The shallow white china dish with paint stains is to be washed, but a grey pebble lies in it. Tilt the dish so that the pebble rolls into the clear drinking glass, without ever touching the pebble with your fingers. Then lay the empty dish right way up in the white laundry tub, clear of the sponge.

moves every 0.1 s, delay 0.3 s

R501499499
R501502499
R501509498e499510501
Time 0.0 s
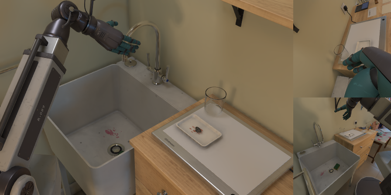C539 R482639512545542579570538440093t515490622i521603619m504605623r487605619l472601598e433622467

R501518498e500518500
R501522498e500522500
R501519499e499520501
R501516499e500518502
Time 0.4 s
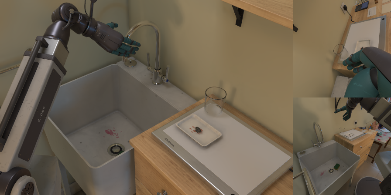C539 R482641512545542579570538440093t515490622i521603619m504605623r487605619l472601598e433624467

R501510499e500512502
hold
hold
hold
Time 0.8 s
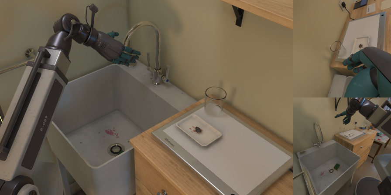C539 R482650512545542579570538440093t515490622i521603619m504605623r487605619l472601598e433632467

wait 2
Rt500499500i500502499
Rt500492499i500509496m500505498r500502499
Rt498483494i500519489m500514492r500510495l499505497
Rt498478487i500520485m500521485r500518489l499511492
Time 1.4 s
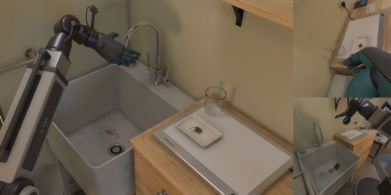C539 R482650512545542579570538440093t515490622i521603619m504605623r487605619l472601598e433633467

Rt501481485i500517486m500521483r500522484l498518484
Rt500489490i500510489m500513489r500518485l498517483
Rt502495494m500507493r500510490
Rt501498497i500502497
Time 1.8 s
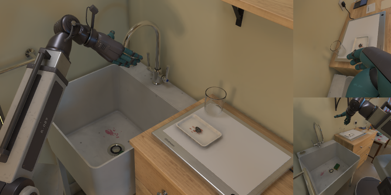C539 R482650512545542579570538440093t513475617i521620610m504618616r487615615l471606595e433633467

Rt501499498l499503496
R504500497499499500500t500502501i500494505m500495505r500494505l501496505
R508501495496497500500t500507504i500491508m500491508r500491508l502493509
R513501492493495499500t500509507i500488510m500489510r500488510l503491511
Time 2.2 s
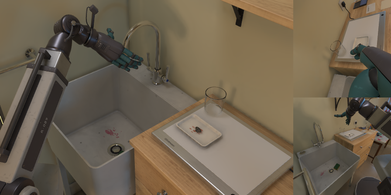C539 R482650512545542579570538440093t515463606i521630600m504632603r487632600l469623579e433633468

R518502489490493498500t500510508i500489509m500489509r500489509l502491509
R521503487487491498500t500512508i500495504m500495504r500495504l501496504
R524504486485489498500t500506504i500495504m500495504r500496503l500497503
R525504486485489498500i500497502m500497502r500498502l500499501
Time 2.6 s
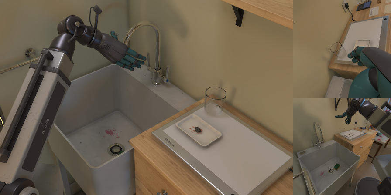C539 R485651510541547578573533441093t515470610i521620608m504622612r487622609l471615587e435633466

R525505486485489498500
R525506486484489498500t500500499
R525506486484489498500t499502500r500499500
R526506486484489497500t500501501i500498501m500498501
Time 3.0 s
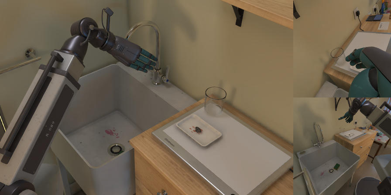C539 R495653505531562572583519448093t516478617i521614613m504616617r487617613l471611591e445632462

R525507486485490497500t500501501i500500499m500499500
R524508486485490498500i500501500
R524508486485489498500m500501500
R525508487484489497500
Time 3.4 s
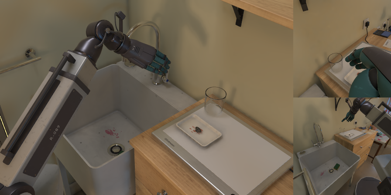C539 R505657499523577560591504459093t515479617i521613614m504615617r488615614l471611591e455632459

R524509487484489497500
R523510488485489498500
R523510488485489498500
R522510488485490497500
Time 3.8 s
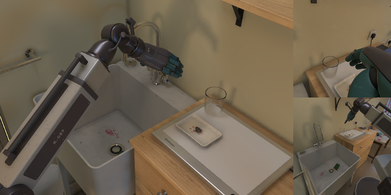C539 R515661494518588544597493475093t515480617i521614613m504615617r488615613l471611591e464632457

R522510488485490497500
R521511488484489498500
R521512489484489498500
R520512489485489497500
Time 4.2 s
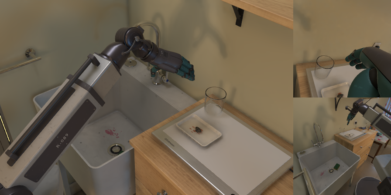C539 R524666489516595527599486493093t515480617i521614613m504615617r488615613l471611591e473634456

R519513490485489497500
R518513490485489498500
R518514490484489498500
R517515491484489497500
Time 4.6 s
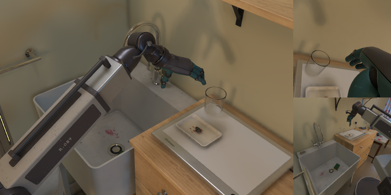C539 R532671484516598507598483513093t515480617i521614613m504615617r488615613l471611591e481636456

R516515492485489497500
R516515492485489498500
R515515492485489498500
R514516492485489497500
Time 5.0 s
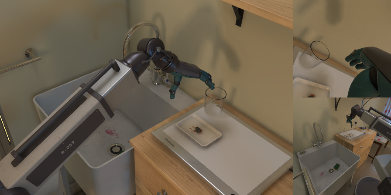C539 R539677480521597487593484532093t515480617i521614613m504615617r488615613l471611591e487640457

R512517493484489497500
R511516494485490498500
R509515495487491498500
R507512495490493498500
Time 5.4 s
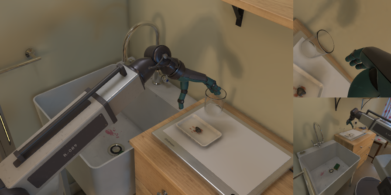C539 R545684476528591470586491550093t515480617i521614613m504615617r488615613l471611591e492646458

R505509496492494499500
R504506497495496499500
R502502498498498500500
R501500499
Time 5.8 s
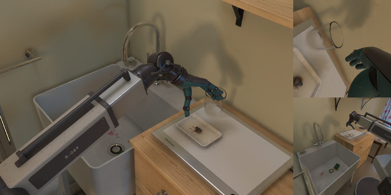C539 R549689474535584457579498561093t515480617i521614613m504615617r488615613l471611591e494652459

hold
hold
hold
hold
R502500498
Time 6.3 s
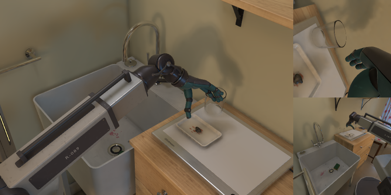C539 R549690474536582456578500563093t515480617i521614613m504615617r488615613l471611591e494653459

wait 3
R499508499t500501500i500499500m500499500l500499501
R498518500
R497530501
R496538501
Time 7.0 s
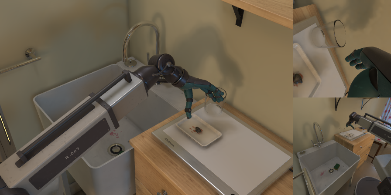C539 R550690474536582456578500563093t515480617i521614613m504615617r488615613l471611591e495653459

R497538500500500500500
R499532499
R500523499500500500500
R501515499
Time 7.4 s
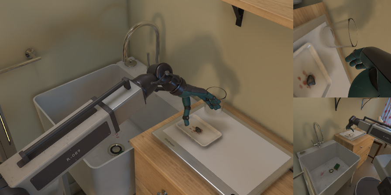C539 R548702475536582456578500563093t515480617i521613613m504614617r488615613l471610592e493663459

R501508499
hold
hold
hold
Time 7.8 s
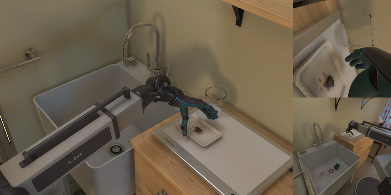C539 R547712475536582455578500563093t515481617i521613613m504614617r488615613l471610592e492672459

R501501499
R501503499
R501505499
R501506499
R501506499
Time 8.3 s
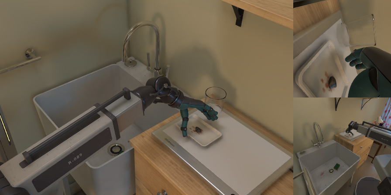C539 R547713475536582455578500563093t515481617i521613613m504614617r488615613l471610592e492672459

R501506499
R501506499
R501506499
R501506499
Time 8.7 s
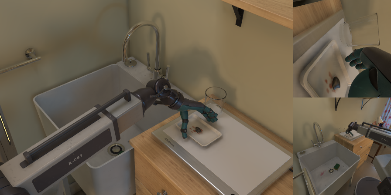C539 R548715475536582455578500563093t515481617i521613613m504614617r488615613l471610592e492674459

R500505499
R500505499
R501499499t501500500
hold
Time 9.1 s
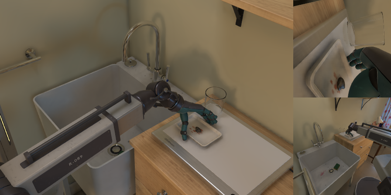C539 R548718475536582455578500563093t515480617i521613613m504614617r488615613l471610592e492676459

hold
hold
hold
hold
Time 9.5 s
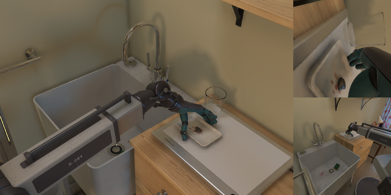C539 R548718475536582455578500563093t515480617i521613613m504614617r488615613l471610592e492676459

Rt500503502i500496502m500497502r500498502l500497502
Rt500507503i500493504m500494504r500494504l500494504
Rt500510505i500490506m500490505r500491505l500492506
R501500498t501510504i500492504m500489504r500489504l500491506
Ri501501499m500495502r500491503l500496503
Rt502507502i501503498m500497501r500497501l501497502
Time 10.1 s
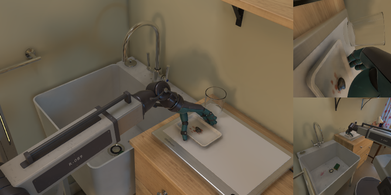C539 R548718475536582455578500563093t514483619i521611615m504610620r488612616l471606595e492676459

Rt502500499i501497501m500498500r500497500l501498501
Rt503516502i500482506m500492501r500496500l500497502
Rt503534502i500476507m500488501
Rt504542501i500474506m500486501
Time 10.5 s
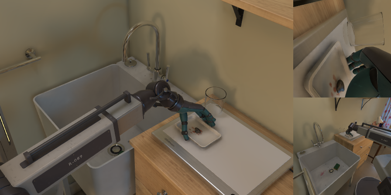C539 R547718475536582455578500563093t512488621i521610616m504604623r488603620l472600599e492676459

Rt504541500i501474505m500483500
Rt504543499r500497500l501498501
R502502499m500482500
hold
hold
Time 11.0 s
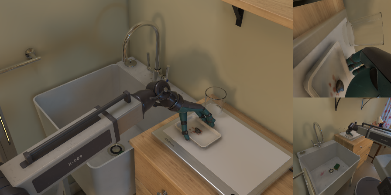C539 R547717475536582455578500563093t513491622i520605618m504602623r488598620l471597601e492676459

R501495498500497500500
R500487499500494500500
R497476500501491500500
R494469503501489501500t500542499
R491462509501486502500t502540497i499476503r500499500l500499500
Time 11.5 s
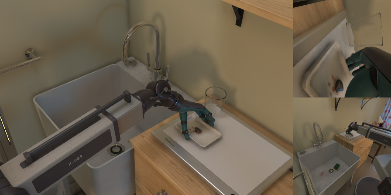C539 R548716475537582456576500565093t515491622i521604619m505602623r488596620l472595602e492675459

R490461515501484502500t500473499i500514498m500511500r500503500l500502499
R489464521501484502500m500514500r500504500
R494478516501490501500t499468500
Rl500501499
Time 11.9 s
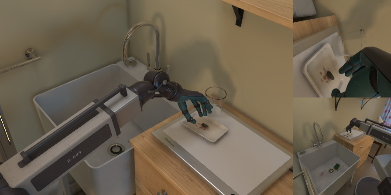C539 R544702478543583464564501577035t516532621i521579623m504585623r488595620l472594602e491665455

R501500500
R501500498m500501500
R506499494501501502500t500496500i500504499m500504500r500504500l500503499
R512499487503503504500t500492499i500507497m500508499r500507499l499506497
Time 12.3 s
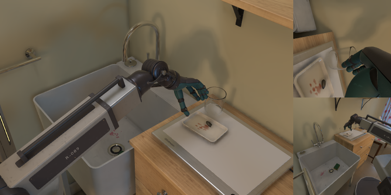C539 R542695484546584470554501584086t515498622i521598621m504598623r488599620l472597601e490656456

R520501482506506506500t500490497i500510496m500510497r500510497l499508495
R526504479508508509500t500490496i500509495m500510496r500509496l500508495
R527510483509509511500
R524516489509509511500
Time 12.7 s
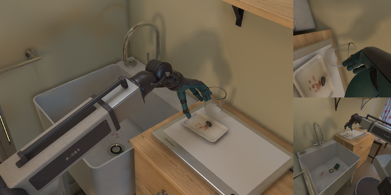C539 R545695480542586471556500583093t515491622i521603619m504604623r488605619l472601599e492656454

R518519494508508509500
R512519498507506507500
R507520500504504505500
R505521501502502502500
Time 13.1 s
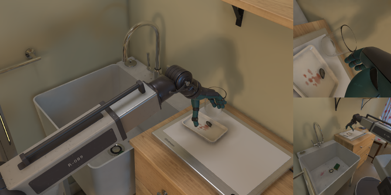C539 R555700475525594478566500575093t515483618i521610615m504612619r488612616l472608594e506656449

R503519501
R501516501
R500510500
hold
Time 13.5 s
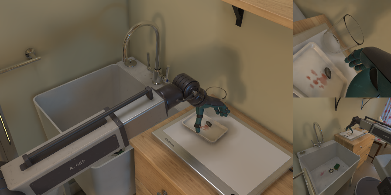C539 R557709476518597482570500571093t515483618i521610615m504612619r488612615l472608594e511663448

hold
hold
R501501500
R501504500
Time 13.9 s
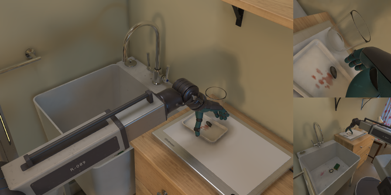C539 R557712476518597482570500571093t515483618i521610615m504612619r488612615l472608594e511667448

R501506500
R501506499
R501505499
R501506499
R501506499
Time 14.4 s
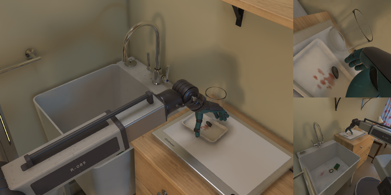C539 R557714476518597482570500571093t515483618i521610615m504612619r488612615l472608594e511668448

R501506499
R500505499
R500505499
R501506499
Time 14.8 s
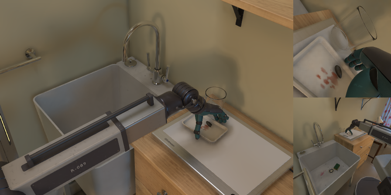C539 R557716476518597482570500571093t515483618i521610615m504612619r488612615l472608594e511670448

R501499499
R501499498t502500501
R501499498
hold
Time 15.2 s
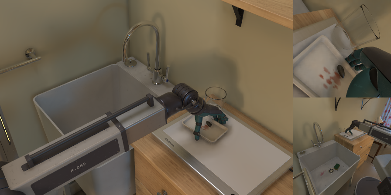C539 R557718477518597481570501571093t513483618i521610615m504612619r488612615l472608594e511671449

hold
Rt500501500
Rt500504502i500499501m500497502r500498501l500493505
Rt500507503i500495503m500493503r500495503l500492506
Rt500510504i500492505m500490504r500492504
R501500499t500512503i500492504m500490502r500490503l500496502
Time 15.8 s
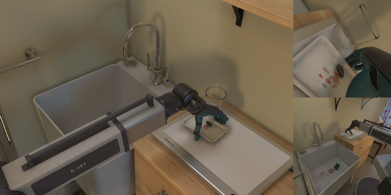C539 R557718476518597482570500571093t515482618i521610615m504612619r488612615l472608594e511671448

Ri500502499m500497501r500496501l500497501
Rt501505500m500497500r500497500l500498501
Rt501510502i500493502m500496501r500496500
Rt502527503i500483505m500490501l500499501
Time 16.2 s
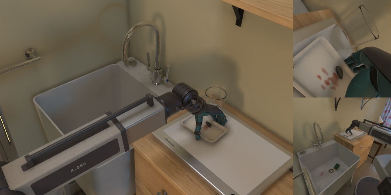C539 R557717476518597482570500571093t514487621i521605619m504603623r488604619l472599600e511671449

Rt503543500i499475506m500485501r500493502
Rt503544500r500492502
Rt503545499i500478504m500484500l500499501
R502502499r500494501
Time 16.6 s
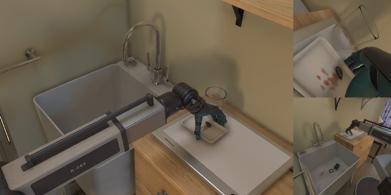C539 R557717476518597481570501571093t514489621i521603619m504602623r488601619l472597601e511670449

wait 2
R501497498
R501490498
R502482497
R501476495t499544498r501493501
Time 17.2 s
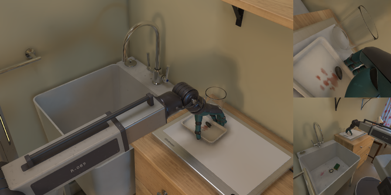C539 R557717476518597482570501571093t514490622i521603619m504601623r487600619l472596601e511670449

R501474493500499500500
R502478493500498500500
R502486495
hold
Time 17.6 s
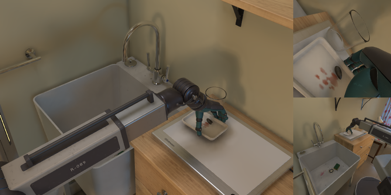C539 R557711476518597482570500572093t516491622i521603619m504601623r487600619l472596601e511665448

Rt498544498r501492502
hold
R501498499
R503491495
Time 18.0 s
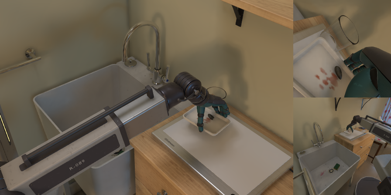C539 R558705474519597482569500573093t516491622i521603619m504601623r488600619l472596601e512660446

R505481491501501501500
R508470492502501502500
R513464497501501501500t498543498m501483501r501492502
R524466504494501498500
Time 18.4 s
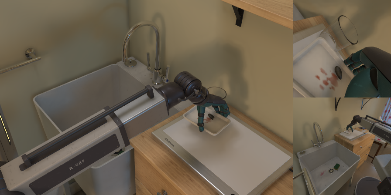C539 R558704474519597482569500573093t515491622i521603619m504601623r488600619l472596601e512659446

R534473509488500496500
R535482511484500495500
R528489509483500494500
R514491509483500493500
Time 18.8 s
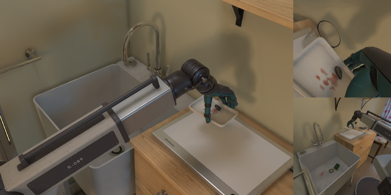C539 R564690472518596480570501572093t513491622i522603619m505602623r488601620l472596601e518648447

R502490510483500492500
R497489510483499492500t501543498i498478504r500492502
R497489510483497493500
R498490509483496493500
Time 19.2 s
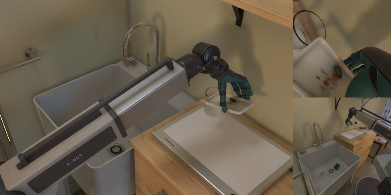C539 R575685476524589461570512570093t513491622i522603619m505602623r488601620l472596601e526642461

R498490510483496493500
R498491511483497492500
R497492511483497492500
R497493512483496492500
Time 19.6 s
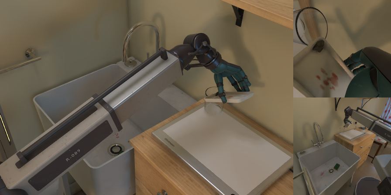C539 R575680480536571440570522568093t514491622i521604619m505602623r488601620l472596601e521642473

R496493512484496492500
R496494512484496492500
R495495513484496492500
R495495513484497491500
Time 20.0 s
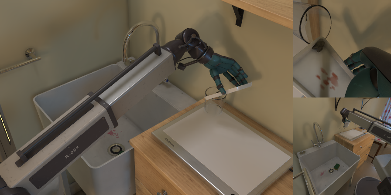C539 R574676485547549427570530565093t514491622i521604619m505602623r488601620l472596601e516645485

R494495513484497491500
R494497512484497491500t499542499m499481501r501493501
R494497512484496491500
R493498512484496491500
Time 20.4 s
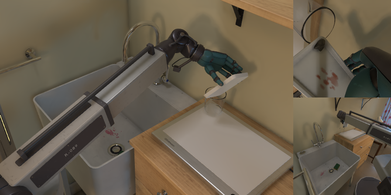C539 R572672490555525421571536561093t514492622i521604619m505602623r488601620l472596601e510652494

R493499512484497491500
R493501512484497490500
R493501512485496490500
R492502511485496490500
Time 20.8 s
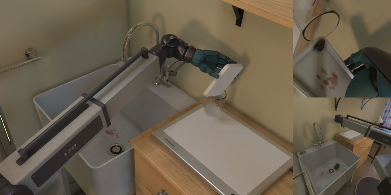C539 R569670496561499421573539556093t514491622i521604619m504602623r488601620l472596601e504660500

R492503510485497490500
R493505510486497490500t498542498i500479504m501482500r501492502
R494504508488497491500
R495503506490498493500
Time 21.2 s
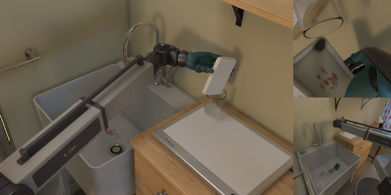C539 R566670501563472427576540550093t514491622i521604619m504602623r488600620l472596601e499671504

R496503504492498495500r500493501
R498502502496499497500
R500500499
R501499498499500500500
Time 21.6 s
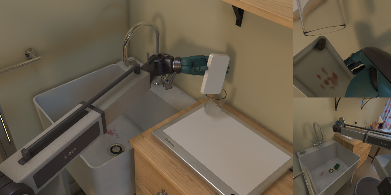C539 R562671506560452436580538546093t514491622i521604619m505602623r488600620l472596601e496682506

hold
R501499499500500500500
Ri500477505m499480501r501493501
R500501500498500498500
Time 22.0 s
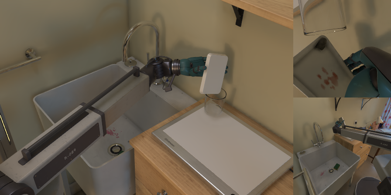C539 R561672507559448439580538546093t514492622i521604619m505602623r488599620l472596601e496684505

R499503501495500496500
R498504503493500495500
R497505504492500493500
R497505504491500493500
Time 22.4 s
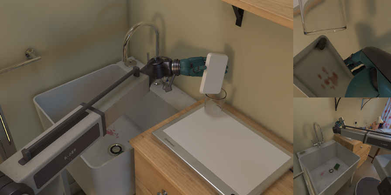C539 R561672507559446440581538545093t514492622i522604619m505602623r488597620l472596601e496685506

R497506504490500493500
R497505503490500493500
R498506503491500493500t500540498
R499505502493500495500
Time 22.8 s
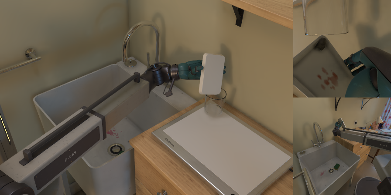C539 R560674509553435446584535541093t513492622i522604619m505602623r488597620l472596601e496692506

R499503501495500496500
hold
R501500499
hold
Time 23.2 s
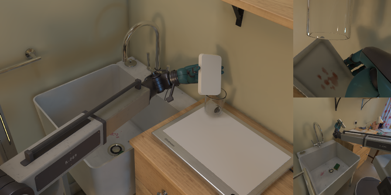C539 R558676511547424455587532537093t513492622i522604619m505602623r488596620l472596601e496700505

hold
R493495501502498502500t501540498
R484492503505497504500
R475489506508496507500
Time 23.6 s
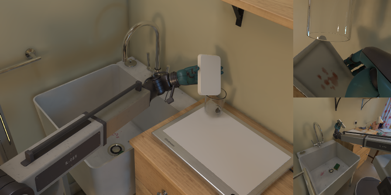C539 R558676512545422457588531536093t513492622i522604619m505602623r488596620l472596601e496702505

R470489508510495508500
R465490509512494510500
R463494509513494512500
R463499510513494512500
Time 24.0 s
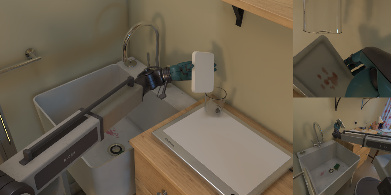C539 R550673514553429453584534543093t514492622i522604619m505602623r488596620l472596601e489697506

R465504510512494512500
R467508509512495513500
R468513508512495513500
R469517508512495513500
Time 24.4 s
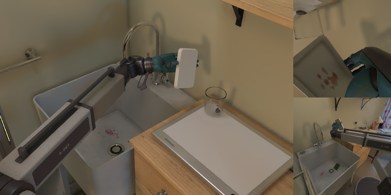C539 R535673518568448448573538557093t514492622i522604619m505602623r488596620l472596601e472686507

R470522507512495514500
R471526507512495515500
R473529507512495515500
R475532507511495514500
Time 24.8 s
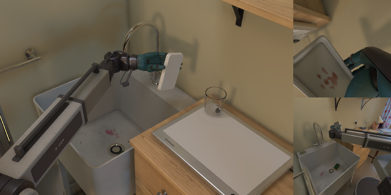C539 R521680522580471447560540569093t515492622i522604619m505602623r488596620l472596601e458681507

R476535507511495515500
R476538508511495515500
R478540507510495516500
R479542507510495516500m498479500
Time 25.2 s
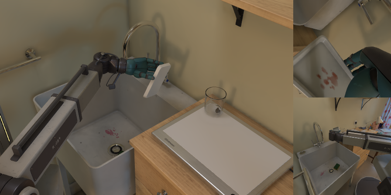C539 R510694525587497451546540579093t515492622i522604619m505602623r488596620l472596601e448681505

R480544507510495516500
R481545508509495516500
R483545508509494516500
R484547508509494516500
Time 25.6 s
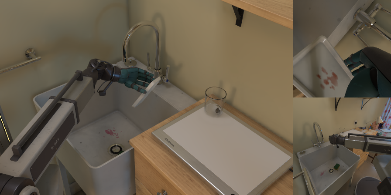C539 R501710529588520457533537587093t515492622i522604619m505602623r488596620l472596601e443686502

R485547508509495516500t498540498
R486547509508495517500
R486547509507495517500
R487547510507494517500
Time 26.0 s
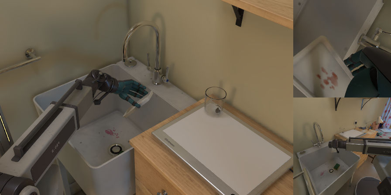C539 R492734533583547470517531594093t515492622i521604619m504602623r488596620l472596601e441695499

R488546510507494516500
R490542510506495515500
R492533508505496513500
R496519505
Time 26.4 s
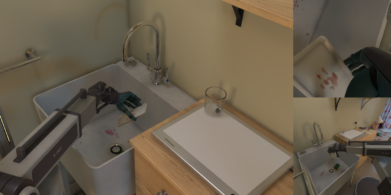C539 R486752538573565480505525597093t514492622i521604619m504602623r488596620l472596601e444705497

R499506501501499503500
R501499499
R501498499501500501500
Rt498539498r502496500
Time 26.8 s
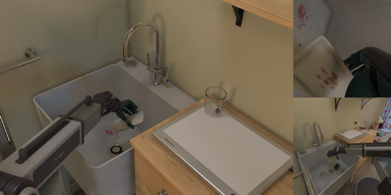C539 R482767542562578488496518598093t514492622i521604619m504602623r488596620l472596601e448715497

R501499499
R501501499500500501500
R498511503501498505500
R495523507503497509500
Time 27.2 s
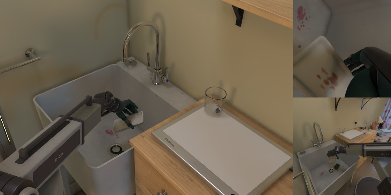C539 R481767542561578489496518598093t514492622i521604619m504602623r488596620l472596601e448715497

R492536512504495513500
R490544515505494517500
R489546518505493519500
R489544520505493518500
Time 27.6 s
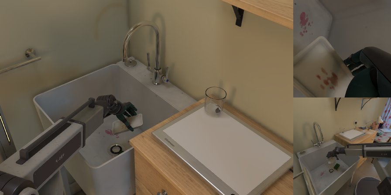C539 R480774544555583492491515599093t514492622i522604619m504602623r488596619l472596601e450718498

R489543523504492517500
R489543527504491515500
R489540533503488510500
R489537537501487505500
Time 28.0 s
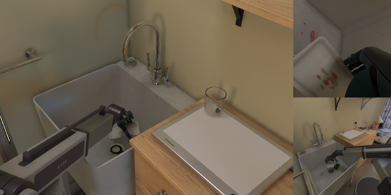C539 R474794552533594502479505598093t514492622i522604619m504602623r488596619l472596601e458733502

R494531535500488501500
R501526528501490500500
R505520517501494501500
R506514508
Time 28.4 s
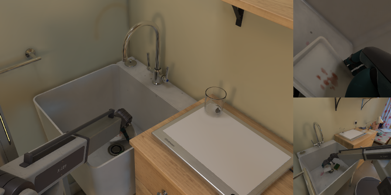C539 R469811567521597508463501593093t513492622i522604619m504602623r488596619l472596601e464749515

R504507502t499538499i499478505m500479501r501496501
R502502500
hold
Rt500539499i499479504r501495501
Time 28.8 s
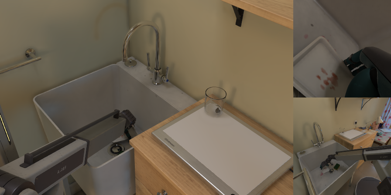C539 R471819573520598510456500590093t513492622i522604619m504602623r488596619l472596601e468758524

hold
R501501499
R501503499
R501504499
R500504499
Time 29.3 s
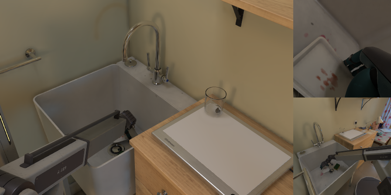C539 R471819573520597510456500590093t513490622i521603619m505601624r488595620l472596601e468759524

R500505499
R500505500
R501497500t502539499i499481504m499481500
hold
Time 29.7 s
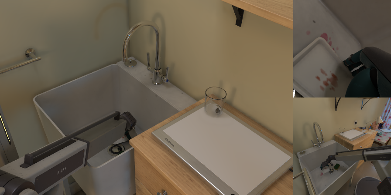C539 R471822573520597510456500590093t513490622i522602619m505601624r488595620l472596601e468761524

R501498500
hold
hold
hold
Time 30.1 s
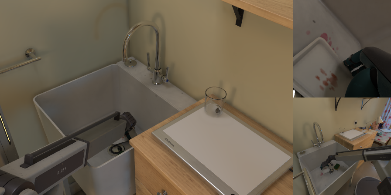C539 R471822573520597510456500590093t514490622i521602619m504601624r488595620l472596601e468761524

R500499499t500524502i499489503m500489501r500498500
Rt500504501i500498501m500498500r500499500
Rt500499500i500501500m500501500r500501500
Rl500501500
Rt500500499i500501500m500501500r500502500l500501499
Rt500500499l500502499
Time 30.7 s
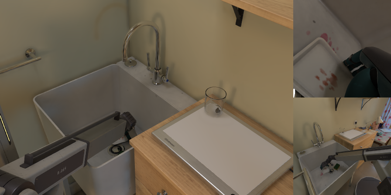C539 R471822573520597510456500590093t515489622i521603619m504601624r488595620l472596601e468761524

Rt500497498i500505498m500504498r501504500l500503498
Rt502493496i500509495m500509495r501510499l500506496
Rt499494496i500507495r500515496l500510494
Rt500497498i500504497m500506497r500517494
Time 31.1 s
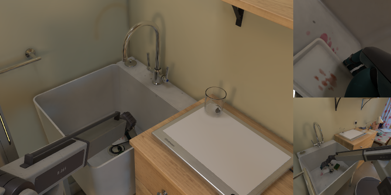C539 R471821573520597510456500590093t515487621i521604619m504603624r488596620l472597601e468761524

Rt499500500i500500499r499509496l500506495
hold
R501496499
R501489499
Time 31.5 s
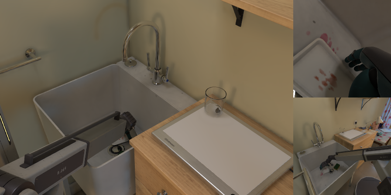C539 R471822573520598510456500590093t515481617i521612614m504612619r488613616l472607595e468761524

R501479499500500499500
R500467498501499499500
R499456497502497497500
R498448495505494494500
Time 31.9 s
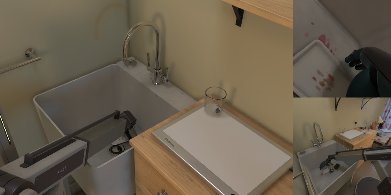C539 R471820573520598510456500590093t515482618i521611615m504612619r487614615l472609593e468759524

R498445493507491492500
R497445491507490491500
R497444490507490490500
R497444490507491490500
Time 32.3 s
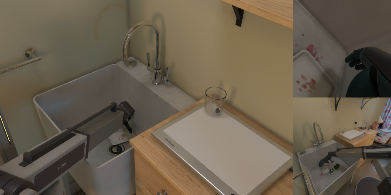C539 R471803573524596514452499588093t515482618i521611615m504612619r487614615l472609593e467744521

R497446488507491491500
R497446487507491492500
R496445486507491492500
R496445486507491491500
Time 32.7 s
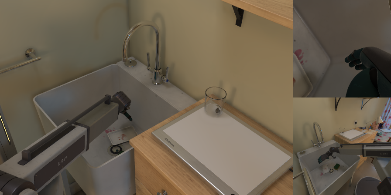C539 R469776569535589530439498579093t515482618i521611615m504612619r487614615l472609593e463726512

R496449485506492492500
R497454486506493493500
R497461488505494494500
R498470491504495495500
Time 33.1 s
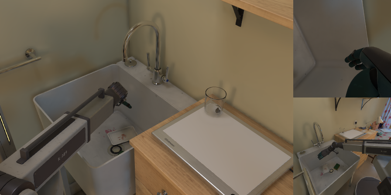C539 R467753564541580543429499570093t515482618i521611615m504612619r487614615l472609593e460709502

R499479493502496497500
R500490496501498499500
hold
hold
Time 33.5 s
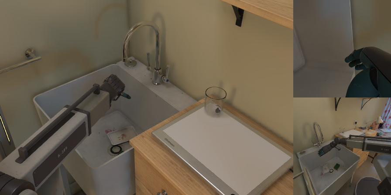C539 R466738559544574552423500564093t515482618i521611615m504612619r487614615l472609593e458697495

hold
hold
hold
hold
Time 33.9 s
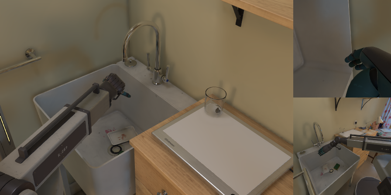C539 R466737559543573552423500563093t515482618i521611615m504612619r487614615l472609593e458695494

hold
hold
hold
hold
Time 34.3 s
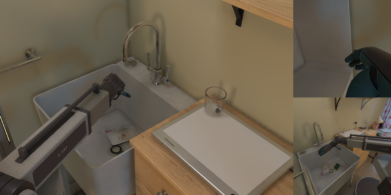C539 R466737559543573552423500563093t515482618i521611615m504612619r487614615l472609593e458695494

done
